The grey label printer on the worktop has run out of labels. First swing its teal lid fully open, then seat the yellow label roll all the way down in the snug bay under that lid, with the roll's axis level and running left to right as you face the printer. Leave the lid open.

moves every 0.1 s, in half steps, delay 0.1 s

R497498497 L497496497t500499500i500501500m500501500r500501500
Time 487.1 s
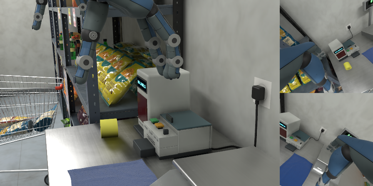C515 R491534421500600500596500528154t526483696i537667699m507668700r478668694e401387362 L433514550500600500404500472154t526517696i537333699m507332700r478331694e377390459

L510506487t500491502i500509501m500509500r500509500
L526520471502500499500t500489502i500513501m500512500r500512500
L549538449500500497500t500484501i500514501m500512500r500512500
L567552434502500496500t500488500i500512500m500512500r500512500e522514489
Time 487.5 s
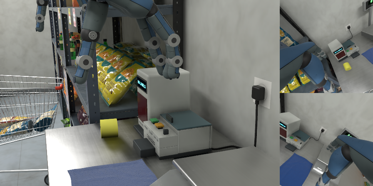C515 R491533422500600500596500528154t526483696i537667699m507668700r478668694e401387362 L436517547500600500404500472134t527505699i537347700m507344700r478343694e379391458

L580562424502500496500t500490500i500511500m500512500r500512500e511506504
L583566419503500495500t500489500i500511500m500512500r500512500e498496523
L586568416502500493500t500488500i500512500m500512500r500512500e499494537
L587566413502500490500t500490500i500511500m500512500r500512500e512502537
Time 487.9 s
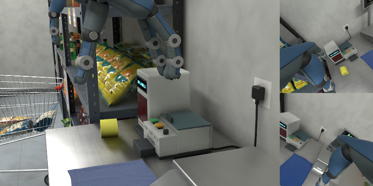C515 R491534421500600500596500528154t526483696i537667699m507668700r478668694e401387361 L452530534502600501404502471101t527489698i537363700m507361700r478360694e379391458

L588568412t500491500i500511500m500512500r500512500e526510538
L590568411501502492500t500491500i500512500m500512500r500512500e541520531
L591568412501502492500t500491500i500512500m500512500r500512500e555530522
L591568412501502492500t500491500i500512500m500512500r500512500e567542509
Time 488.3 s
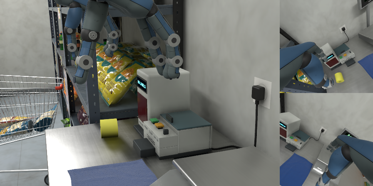C515 R491534422500600500596500528154t526483696i537667699m507668700r478668694e401387362 L465540522504600502404504471079t527479698i537376700m507374700r478374694e383393462

L589570413501502492500t500491500i500512500m500512500r500512500e577550496
L589570413502502490500t500491500i500513500m500512500r500512500e582558487
L593572421502500490500t500490500i500513500m500512500r500512500e585564487
L598574427502500490500t500489500i500513500m500512500r500512500e588570490
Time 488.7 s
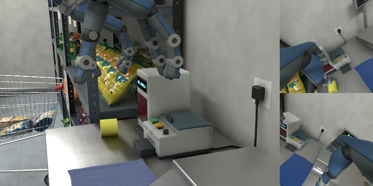C515 R491534421500600500596500528154t526483696i537667699m507668700r478668694e401387362 L482553508507600503404508472049t527467698i537394700m507391700r478391694e394400460

L604574440501500492500t500489500i500506500m500512500r500511500e589576504
L608576452501502492500t500488500i500506500m500505500r500505500e589582517
L614574471501502489500t500488500m500504500r500504500e590588527
L616574487t500496499i500505499m500502499e590596527
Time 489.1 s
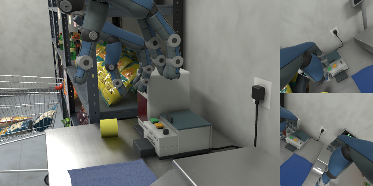C515 R491534421500600500596500528154t526483696i537667699m507668700r478668694e400387362 L500566500510599503405510472026t527453698i537401700m507400700r478399694e407412462

L612568501501500489500t501488496i500508497m500506498e586598522
L604562513502500490500t500496499i500501500m500501500
L591550519502500490500t500489498i500503499m500502500
L573538520502500490500t501486497i500506498m500502499
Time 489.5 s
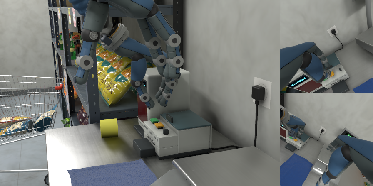C515 R491534421500600500596500528154t526483696i537667699m507668700r478668694e400387362 L516576502511599503405512472016t527446696i537405699m507403699r478400694e419425466

L550524516t499503502i500497501m500499501
Li500494502
L509500505m500497501
hold
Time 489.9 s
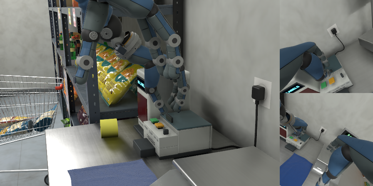C515 R491534421500600500596500528154t526483696i537667699m507668700r478668694e400387362 L522580504514599504405514472020t526448698i537402700m507402700r478400694e422430468

hold
hold
hold
hold
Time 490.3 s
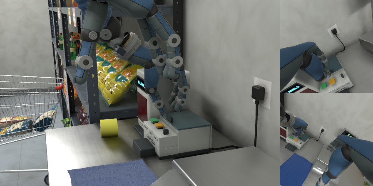C515 R491534421500600500596500528154t526483696i537667699m507668700r478668694e400387362 L523580504515599504405515472021t526449698i537402700m507401699r478400694e423431467

L497494500
L496492498
hold
hold
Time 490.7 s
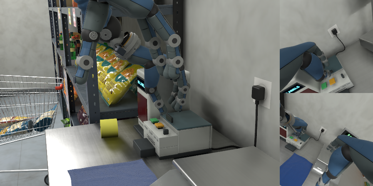C515 R491534421500600500596500528154t526483696i537667699m507668700r478668694e400387362 L522579504515599504405516472021t526449698i537402700m507401699r478400694e422430467

L499496498
hold
hold
hold
Ri498500500m500487500r500496501
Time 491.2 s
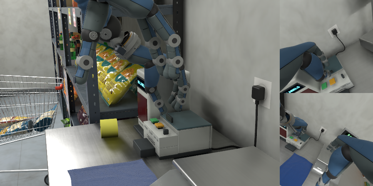C515 R491534421500600500596500528154t526483696i537667699m507668700r478668694e400387362 L523579504515599504405516472021t526449698i537402700m507401699r478400694e422431467

Ri494500500m500452491r500461500
Ri491500499m502417458r501414474
Ri492500499m503421434r503408433
Rm502454433r504440423
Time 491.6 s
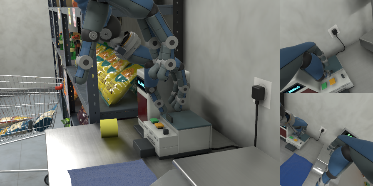C515 R491534421500600500596500528116t526483696i529664699m509585660r479584667e401387362 L522579504515599504405516472021t526449698i537402700m507401699r478400694e422430467

Rm501485462r503480445
Rm501497486
Rm501499495r500499490
Rr500501494 L497500500
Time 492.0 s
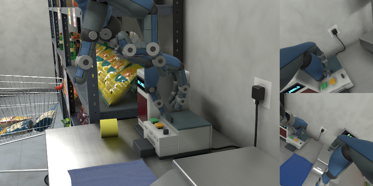C515 R491534421500600500596500528109t526482696i527664699m510570622r482564611e400387362 L522579504515599504405516472021t526449698i537402700m507401699r478400694e422431467

Rm500500498 L497516500
L497532500
Rr500500499 L499544498e526546510
L500542500502500499500e524544514
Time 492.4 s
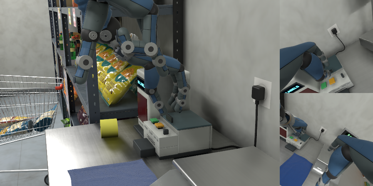C515 R491534421500600500596500528109t526482696i527664699m510570620r482565607e400387362 L522584504515599504405515472021t526449698i537402700m507401699r478400694e424434467

L500526500e518532516
hold
hold
L496496498
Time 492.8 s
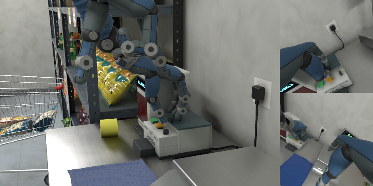C515 R491534421500600500596500528109t526482696i527664699m510570620r482565607e400387362 L523587504515599505405516472021t526449698i537402700m507401699r478400694e426436468

hold
hold
hold
Lt500493500i500506500m500505500r500505500
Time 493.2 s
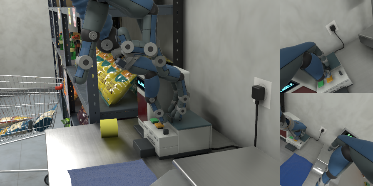C515 R491534421500600500596500528109t526482696i527664699m510570620r482565607e400387362 L523587504515599505405516472021t526449698i537402700m507401699r478400694e426436468

hold
Lt500493499i500506499m500505500r500505500
Lt500494499i500506499m500505500r500505500
Lt500495500i500505500m500505500r500505500
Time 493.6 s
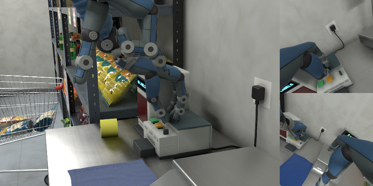C515 R491534421500600500596500528109t526482696i527664699m510570620r482565607e400387362 L523587504515599505405516472006t526441698i537410699m507408700r478407694e426436468

Lt500501500m500505500r500505500
Li500499500m500505500r500505500
Lt501492497i500504498m500501499r500506500
Lt502479494i500510497m500503498
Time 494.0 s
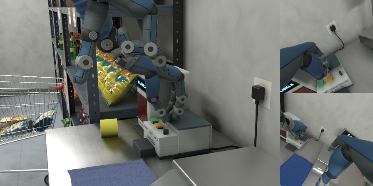C515 R491534421500600500596500528109t526482696i527664699m510570620r482565607e400387362 L523587504515599505405516472004t527441698i537411699m507411700r478414694e426436468

Lt503468489i499516494m500506496
L499494498500500500500t503468488i499517493m501508496
L502488499i499518493m501509496
L504478499500500503500
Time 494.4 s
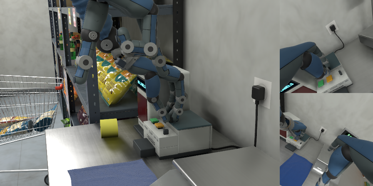C515 R491534421500600500596500528109t526482696i527664699m510570620r482565607e400387362 L522587504515599505405515472001t526438698i537411699m507411699r478416694e426436469

L507466499498500504500
L511458501498500507500
L515452503498500507500
L519448505498500507500
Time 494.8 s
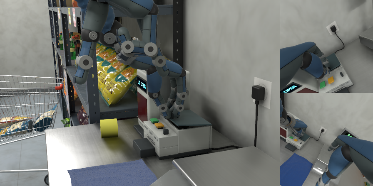C515 R491534421500600500596500528109t526482696i527664699m510570620r482565607e400387362 L523583505511599504405511472001t526438697i537411700m507410700r478416694e424432472

L522448505498500504500
L522452505498500504500
L517466504
hold
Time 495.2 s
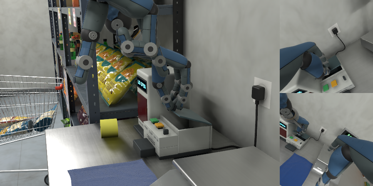C515 R491534421500600500596500528109t526482696i527664699m510570620r482565607e400387362 L526576505506600502404506471002t526437697i537409701m507409701r478416694e421429476

Lt504471489i499521491m500512494
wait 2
Lt502480493i499515495m501509496
Lt501494498i500504499m501503499
L502494499t500501500i500499500m500499500r500499500
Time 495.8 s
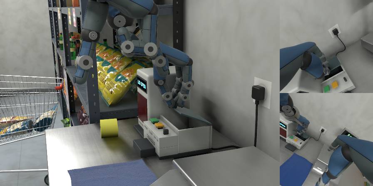C515 R491534421500600500596500528109t526482696i527664699m510570620r482565607e401387362 L527575505506600502404507472003t526437697i537409701m507408701r478416694e421428477

Lt500502500i500498500m500498500r500497500
Lt500503500i500497500m500496500r500496500
Lt500503500i500495500m500495500r500494500
Lt501513500i500489499m500489499r501489499
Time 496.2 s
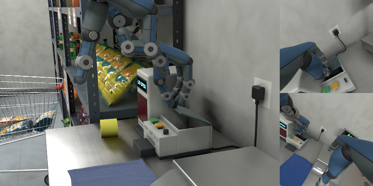C515 R491534421500600500596500528109t526482696i527664699m510570620r482565607e401387362 L527575506508600502404508471013t526443698i537404701m507403701r478410694e421428477

Lt501523500i500483499m500485499r500482500
Lt501520500i500487500r500486500
Lt500509500i500493500r499486501
hold
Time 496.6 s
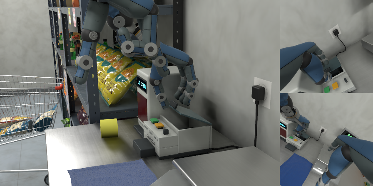C515 R491534421500600500596500528109t526482696i527664699m510570620r482565607e400387362 L527575506508600503404508472047t527463698i537390700m507390700r478392694e421428476

Lt500498500r500495500
L496496498500502497500
L492494496502502490500
L488492495506500482500
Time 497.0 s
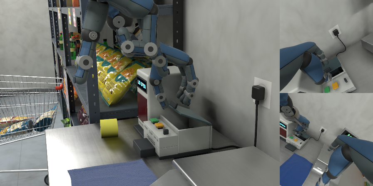C515 R491534421500600500596500528109t526482696i527664699m510570620r482565607e400387362 L527575506509600503404510472046t527461698i537390700m507389700r478389694e421428476

L484492493507500474500
L484492493510500468500e517528429
L482496491511500463500e520536442
L481500492513500459500e524546460
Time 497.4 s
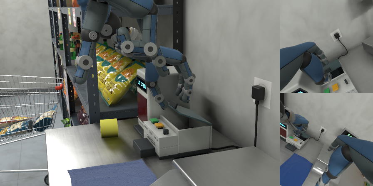C515 R491534421500600500596500528109t526482696i527664699m510570620r482565607e401387362 L526574505526596507408527473046t527461698i537390700m507389700r478389694e422430465

L479506494514498457500e530552486
L479510497514498457500e535560510
L480514498514498457500e540570532
L483518498513500459500e542580554
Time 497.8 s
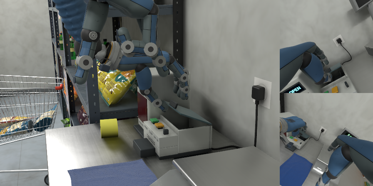C515 R491534421500600500596500528109t526482696i527664699m510570620r482565607e401387362 L524574504552584516419554477046t527461698i537390700m507389700r478389694e426437463

L493516501513500459500e542586569
L507508505511500463500e535580583
L529488510507500474500e518548597
L547468516e499512602
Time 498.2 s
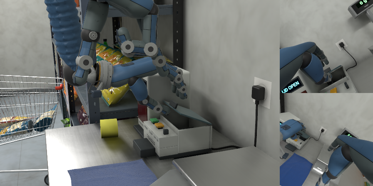C515 R491534421500600500596500528109t526482696i527664699m510570620r482565607e401387362 L526575505567571521432570480046t527462698i537390700m507389700r478389694e431449473

L562444519e485480582
L570428522e481466552
L577422522497502500500t499499500
L584426524t499498500
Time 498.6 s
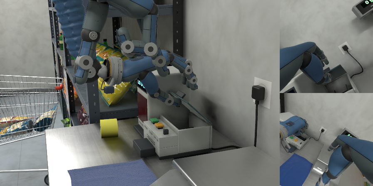C515 R491533421500600500596500528109t526482696i527664699m510570620r482565607e400387362 L538565509567571521432571480046t526462698i537390700m507389700r478389694e428444483

L591438526
L591454526
L582470523
L564482517
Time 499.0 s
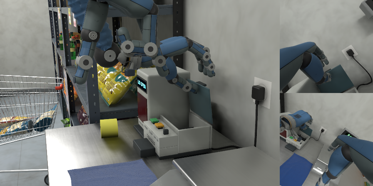C515 R491534421500600500596500528109t526482696i527664699m510570620r482565607e400387362 L552559513567572520431570480045t526461698i537390700m507389700r478389694e428443485

L544490513t500499500
L529494507
L515496503
Lt501499500
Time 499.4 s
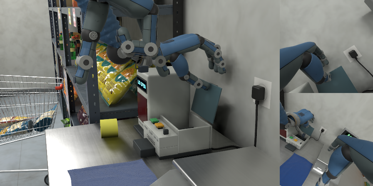C515 R491534421500600500596500528109t526482696i527664699m510570620r482565607e400387362 L558558515567571520432570480045t526460698i537390700m507389700r478389694e429445486

hold
Lt501499500
hold
Rt500501500i500498500
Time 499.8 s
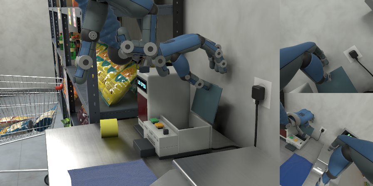C515 R491534421500600500596500528109t527482696i527663699m510570620r482565607e400387362 L558558515568571520432571480045t526461698i537390700m507389700r478389694e429446486

Rt500509502i500490501 L489486496498500501500
Rt500511502i500488501 L470472491499500506500
R495504512t500516501 L447450489498500510500
R490514535503502500500t500512500i499491499e532518523 L424434490497500515500t500501500
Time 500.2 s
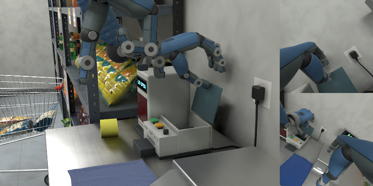C515 R491534422500600500596500528090t526494698i527650700m510570620r482565607e401387362 L555556514566572520431569480044t527460698i537390700m507389700r478389694e427441485

R482526564t500510500i499490500e554528528 L410424501495500519500
R477538589504502499500t500511500i500489500e585538521 L402424519493500524500
R476546606506504501500t500511500i500489500e606550516 L402430542492500525500
R477548617507504499500t500510500i500490500e601558531 L406438562490500526500
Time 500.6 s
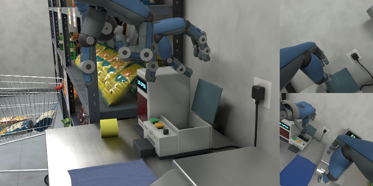C515 R488540436499600501597500526066t527511698i526636700m510570620r482565607e409391365 L538543517557580518423560478045t527461698i537390700m507389700r478389694e415422486

R477550620508504501500t500510500i500496500e597566539 L414450581492500525500
R476550621508502501500t500498500e581568555 L420460595492500525500
R474550623508502501500t500506500i501492500m500500498r500500498e572570565 L424466606493500524500
R473550621508502501500t500502500i500498500m501500500r500499500e572578565 L431470611492500522500
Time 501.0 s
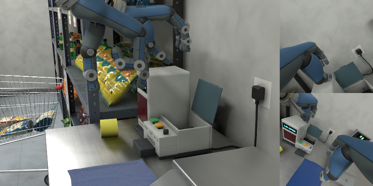C515 R485548454498600504597501524061t526514698i527632700m510570619r482565606e422400372 L526538530547587515417549476045t527461698i537390700m507389700r478389694e401410498

R474550620510504500500m500500501r500500501e568582566 L435472610494500521500
R474550620t500504500i500498500m500500501r500500501e583596553 L438476608494500518500
R476552618510504500500t500501500i500501500e590608550 L444476595496500517500
R476552618510502500500e593618547 L449480583496500514500
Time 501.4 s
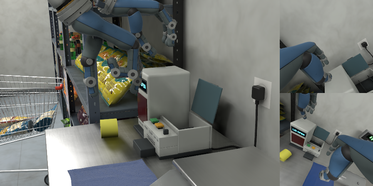C515 R480558477498600507598500521054t527519698i527629700m511570620r482564607e432414382 L515535549536593511411538474045t527461698i537390700m507389700r478389694e388407514

R476554616511504501500e580624553 L464482560498498510500
R476556616e577636553
R476558616510504502500e570646554 L490492510500498503500
R475560614510502500500e563656557
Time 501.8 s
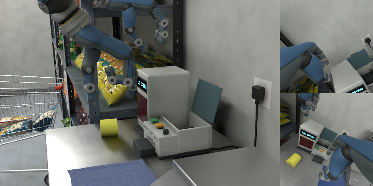C515 R477567497497599510598501519055t527519698i527630700m511570620r482564607e444433390 L511533556533594510410534473045t527461698i537390700m507389700r478389694e382406521

R476564613510502500500e553666558
R476566613510502500500e537670560
R477564607510504500500e521666557
R478560599510504500500e509662555
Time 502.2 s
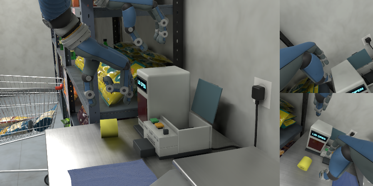C515 R473578515497599512599501517055t527519698i527630700m511570620r482564607e451458400 L511533556533594510410534473045t527461698i537390700m507389700r478389694e382406520

R481552581512502498500e500636547
R485544564e492612540 L498496494
R489530543509500498500e490578526
Re494554518
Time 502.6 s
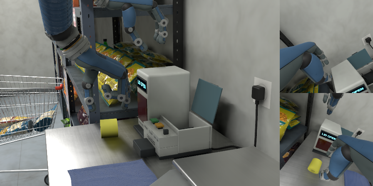C515 R471584526497599515599501516055t527519698i527630700m511570620r482564607e450475406 L511533556533594510410534473045t527461698i537390700m507389700r478389694e382406520

hold
hold
hold
hold
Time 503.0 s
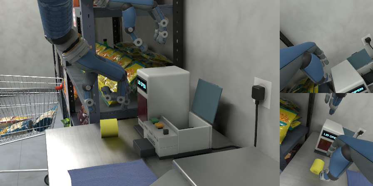C515 R471585527497599517599500516055t527519698i527630700m511570620r482564607e450477406 L511533556533594510410534473045t527461698i537390700m507389700r478389694e382406520

hold
hold
R496494495 L498494494
hold
hold
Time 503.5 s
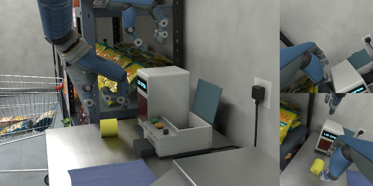C515 R471585527497598517599500516055t527519698i527630700m511570620r482564607e450477406 L511533556533594510410534473045t527461698i537390700m507389700r478389694e382406520

hold
hold
R497514497
R497534497e498552510
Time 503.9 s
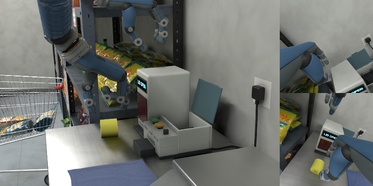C515 R471586527497599517599500516055t527519698i527630700m511570620r482564607e450477406 L511533555533594510410534473045t527461698i537390700m507389700r478389694e382406520

R499552498e499572508
R499560498e498578510
R500560500e493568514
R497558500e487560516
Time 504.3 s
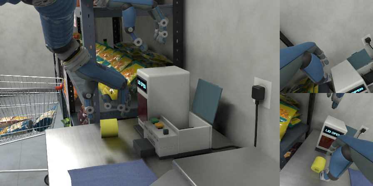C515 R471594527497599516599500516055t527519698i527630700m511570620r482564607e450487407 L511533555533594510410534473045t527461698i537390700m507389700r478389694e382406520

R497550500e487554513
R496536498e489546512
R499520498
R497508497
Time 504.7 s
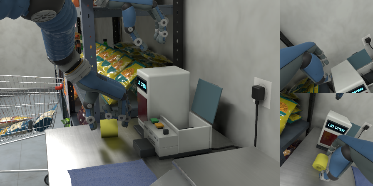C515 R471602528497599517599500516055t527519698i527630700m511570620r482564607e450492408 L511533555533594510410534473045t527461698i537390700m507389700r478389694e382406520

hold
hold
Rt500504500i500496500
Rt500512500i500488500
hold
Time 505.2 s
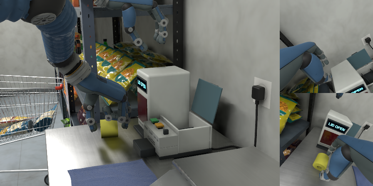C515 R471602528497598517599500516053t527521698i527629700m511570620r482564607e450493408 L511533555533594510410534473045t527461698i537390700m507389700r478389694e382406520

Rt500511500i500488500
Rt500509500i500494500
Rt500503500i500494500
Rt500503499i500494499m500500499r500500499
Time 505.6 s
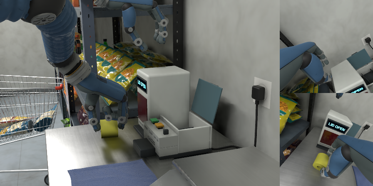C515 R471602528497598517599500516034t526533699i527617700m511570620r482564607e450493408 L511533555533594510410534473045t527461698i537390700m507389700r478389694e382406520

Rt501513497i502482496m500500496r500500496
R497494497t502523495i504474494m500499495r500500495
R496476493499498498500t501521496i503479495m500499495r500500495
R495454488497494497500t501523495i503477495m500500495r500500495
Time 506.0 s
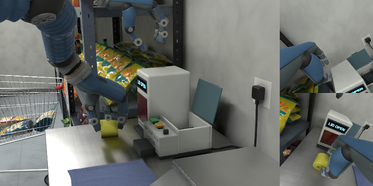C515 R471602528497599517599500516032t527534698i527613699m511569615r482565602e450492408 L511533555533594510410534473045t527461698i537390700m507389700r478389694e382406520

R498424478496490493500m500500495r500500495
R501406470495486491500t502522496m500500495r500501495e519440476
R506410466493478488500t502521496i503478496m500500495r500501496e521440472
R509426467487470485500m500500495r500501496e518450472
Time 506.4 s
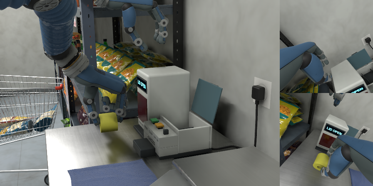C515 R471590524502599515597495523032t526534698i527613700m511569608r482565596e453482403 L511533555533594510410534473045t527461698i537390700m507389700r478389694e382406520

R511448470485464481500t502520496i503479496m500500495r500501496
R511462475483462480500t502518497i503481496m500501496
R509470477484460477500t501516497i502483496r500502497
R508474478484460477500t501514498i502485497m500502498
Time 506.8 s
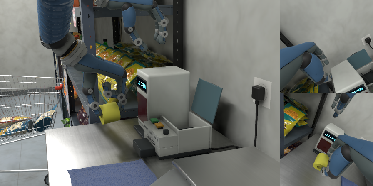C515 R474583520511599508589487544032t526534698i527613700m511570603r482567591e455473399 L511533555533594510410534473045t527461698i537390700m507389700r478389694e382406520

R508476475484460477500i502486497m500502498r500502499
R511476473485460479500
R513478471485460479500t502514498e511474478
R514480470485460479500t502515497e512476474
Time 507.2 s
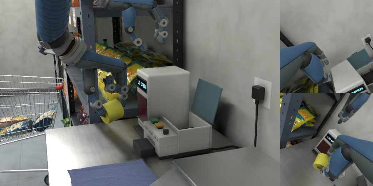C515 R476580516523597503574481564034t526533698i527613700m511572601r482569590e456466396 L511533555533594510410534473045t527461698i537390700m507389700r478389694e382406520

R514484470484460477500
R516484469485460476500t501517497i502485497
R515486467485460476500t501517497i502484497
R515484467487460477500t501519497i502482497
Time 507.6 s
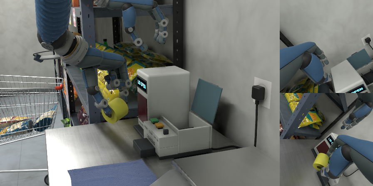C515 R480578512536593502554478581034t527533698i527613700m511572601r482569590e457460392 L511533555533594510410534473045t527461698i537390700m507389700r478389694e382406520

R516484466485460479500
R516484466485460479500
R517486468484460477500t501516497i502484496
R517486468484460477500t501514498i502486497
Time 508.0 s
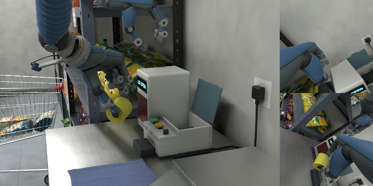C515 R483576507546589503534479592033t527533698i527613700m511572601r482569590e459454386 L511533555533594510410534473045t527461698i537390700m507389700r478389694e382406520

R517488470484460477500t501512498i502488497
R518488472484460477500t501513498i502487498
R521488472484460477500t501515497i502486497
R521490475485460479500t501517497i502484497
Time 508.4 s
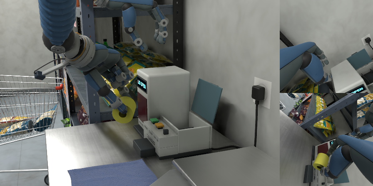C515 R487574503557582508509485598034t527533698i527613700m511572601r482569590e459450382 L511533555533594510410534473045t527461698i537390700m507389700r478389694e382406520

R524490475485460479500i502483497e512496474
R525490477485462479500t501517497e523512465
R529492479485462479500e530522457
R539492481488468482500e533532455
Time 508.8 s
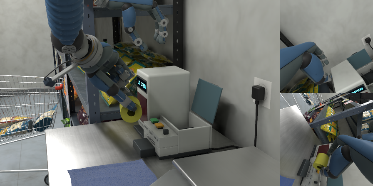C515 R491572500564575515485494599034t527533698i527613700m511572601r482569590e462449375 L511533555533594510410534473045t527461698i537390700m507389700r478389694e382406520

R567488487491476486500t501515498i502484497e537546454
R591486495e538558455
R612488506t500514498i502485497e535568471
R619494519i502486497e520560499
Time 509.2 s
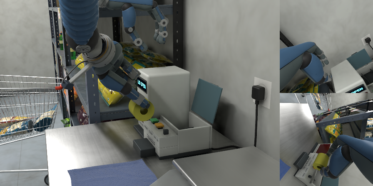C515 R504571500568571519472501596034t527533698i527613700m511572601r482569590e468455368 L511533555533594510410534473045t527461698i537390700m507389700r478389694e382406520

R618496527t500513498e504546527
R614498531i502487498e492538550
R598502531
R584508527t501515497
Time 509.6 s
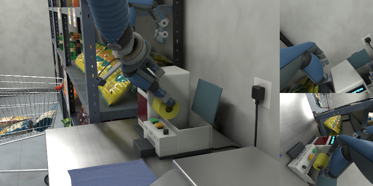C515 R522572504567572519471501596034t527533698i527613700m511572601r482569590e467459373 L511533555533594510410534473045t527461698i537390700m507389700r478389694e382406520

R565518522t501514497
R552524516t501513498
R532520510
R515508506
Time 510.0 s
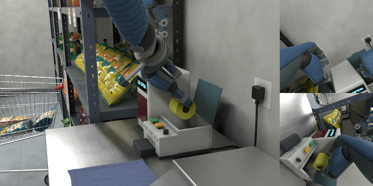C515 R533575508567572519471501596034t527533698i527614700m511572601r482569590e466464379 L511533555533594510410534473045t527461698i537390700m507389700r478389694e382406520

R503498500503502497500
L496496495
hold
R496498495
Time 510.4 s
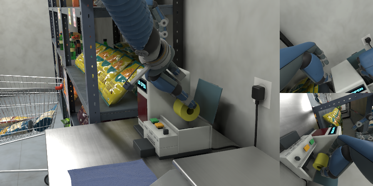C515 R534576509568571520472500596034t527533698i527613700m511572601r482569590e466466379 L511533555533594510410534473045t527461698i537390700m507389700r478389694e382406520

R496510498
R496532501502500499500
R493552504
R493566504
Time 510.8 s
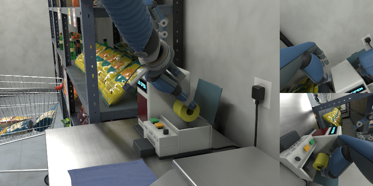C515 R534579509567571520472500596034t527533698i527613700m511572601r482569590e467471379 L511533555533594510410534473045t527461698i537390700m507389700r478389694e382406520

R494566502
R494562499502498499500
R495556497t500512498i501488497e504582505 Le516516510
R495546494e502570506
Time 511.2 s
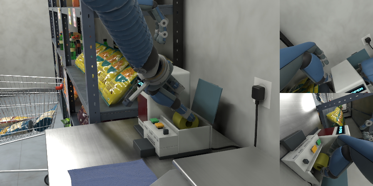C515 R534590511568571520472500596034t527533698i527613700m511572601r482569590e469482379 L511534555533594510410534473045t527461698i537390700m507389700r478389694e382406520

R496540493
R498534494t501516497i502484497
R498526494t501520496i503480496
Rt501521496i503479496
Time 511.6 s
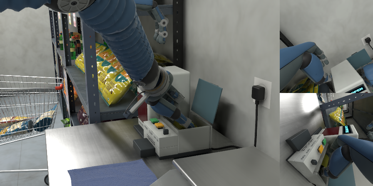C515 R534597510568571520471500596034t527533698i527613700m511572601r482569590e470490378 L511533555533594510410534473045t527461698i537390700m507389700r478389694e382406520

hold
hold
Rt501519497i503481496
hold
R496500495t501513498i502486497
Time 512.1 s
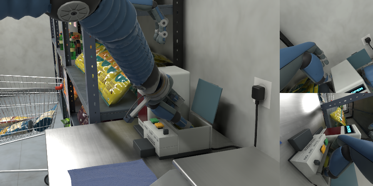C515 R534598511568570521471500596033t527533698i527613700m511572601r482569590e470491377 L511533555533594510410534473045t527461698i537390700m507389700r478389694e382406520

Rt500504499i500495499
Rt500499500i500501500
Rt500498500i500502500
Rt500497500i499503500
Rt500496500i499504500
Rt500495500i499506500m500498508r500497507
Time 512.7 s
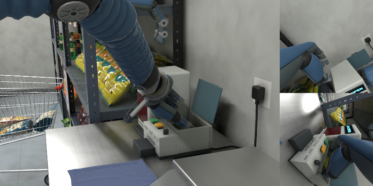C515 R534598511568570521471500596039t526529698i526617700m511572601r482569590e470491377 L511533555533594510410534473045t527461698i537390700m507389700r478389694e382406520

Rt500498500i500505500m500497512r500496510
Rm500498513r500496511
Rm500500510r500499509
Rm500501507r500500506
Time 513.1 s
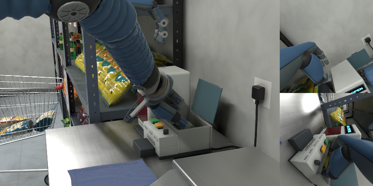C515 R534598511568570521471500596040t527529698i527620700m511570616r482564604e470491377 L511533555533594510410534473045t527461698i537390700m507389700r478389694e382406520

Rt500499500
Rr500500502
Ri500502500
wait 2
Rt499499501
hold
Rm500500501
Rt499499500
Rt500499499i499502499
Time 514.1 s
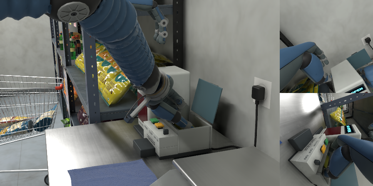C515 R534598510568570521471500596040t526529698i526621699m511570620r482564606e470491377 L511533555533594510410534473045t527461698i537390700m507389700r478389694e382406520

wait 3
Ri499504500
Rt500497500
Ri499505501
Rt500496500
hold
hold
R495480494i500502500
R495460494t500496501
R494434492
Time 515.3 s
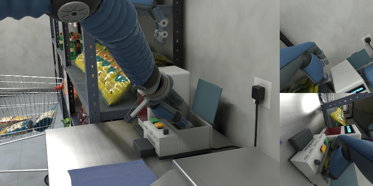C515 R534595510568570521471499596045t526526698i526623700m511570620r482564606e470490376 L511534555533594510410534473045t527461698i537390700m507389700r478389694e382406520

R488420489t500499500i500501499
R477410478t500503500
R461404462
R438412440i500499500
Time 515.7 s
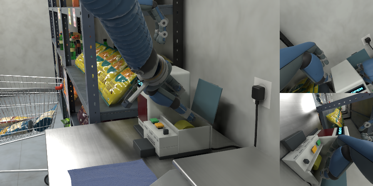C515 R531580508568570521471499596043t526528698i526624699m511570620r482564606e471478372 L511534555533594510410534473045t527461698i537390700m507389700r478389694e382406520

R418426422e513426425
R402440410e513440419
R398444408e509444420
R398446411e504444427
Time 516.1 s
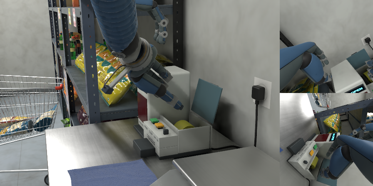C515 R516570494569569522471498596042t526528698i526622699m511570620r482564607e475468355 L511533555533594510410534473045t527461698i537390700m507389700r478389694e382406520

R400448414e499444436
R410452422e495446447
R423460431e493452460
R448472452e492462481
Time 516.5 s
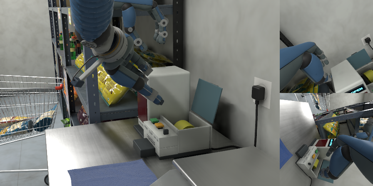C515 R502562482568569522471498596042t526528698i526622699m511570620r482564607e476462342 L511533555533594510410534473045t527461698i537390700m507389700r478389694e382406521

hold
hold
hold
hold
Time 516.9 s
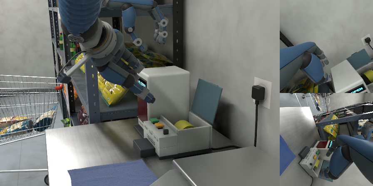C515 R500562480568570521471499596042t526528698i526622699m511570620r482564607e475459341 L511534555533594510410534473045t527461698i537390700m507389700r478389694e382406521

hold
hold
hold
R498496494
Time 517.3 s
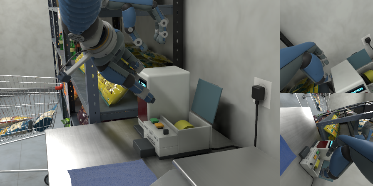C515 R500561480568570521471500596042t526528698i526622699m511570620r482564607e475458341 L511533555533594510410534473045t527461698i537390700m507389700r478389694e382406520

hold
hold
hold
hold
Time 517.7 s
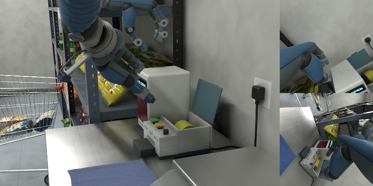C515 R500561480568571521471500596042t526528698i526622699m511570620r482564607e475458341 L511534555533594510410534473045t527461698i537390700m507389700r478389694e382406520

hold
hold
hold
hold
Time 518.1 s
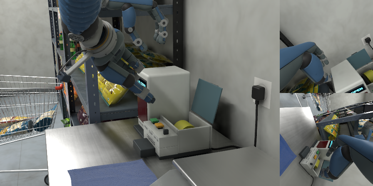C515 R500561480568570521471500596042t526528698i526622699m511570620r482564607e475458341 L511533555533594510410534473045t527461698i537390700m507389700r478389694e382406520

done
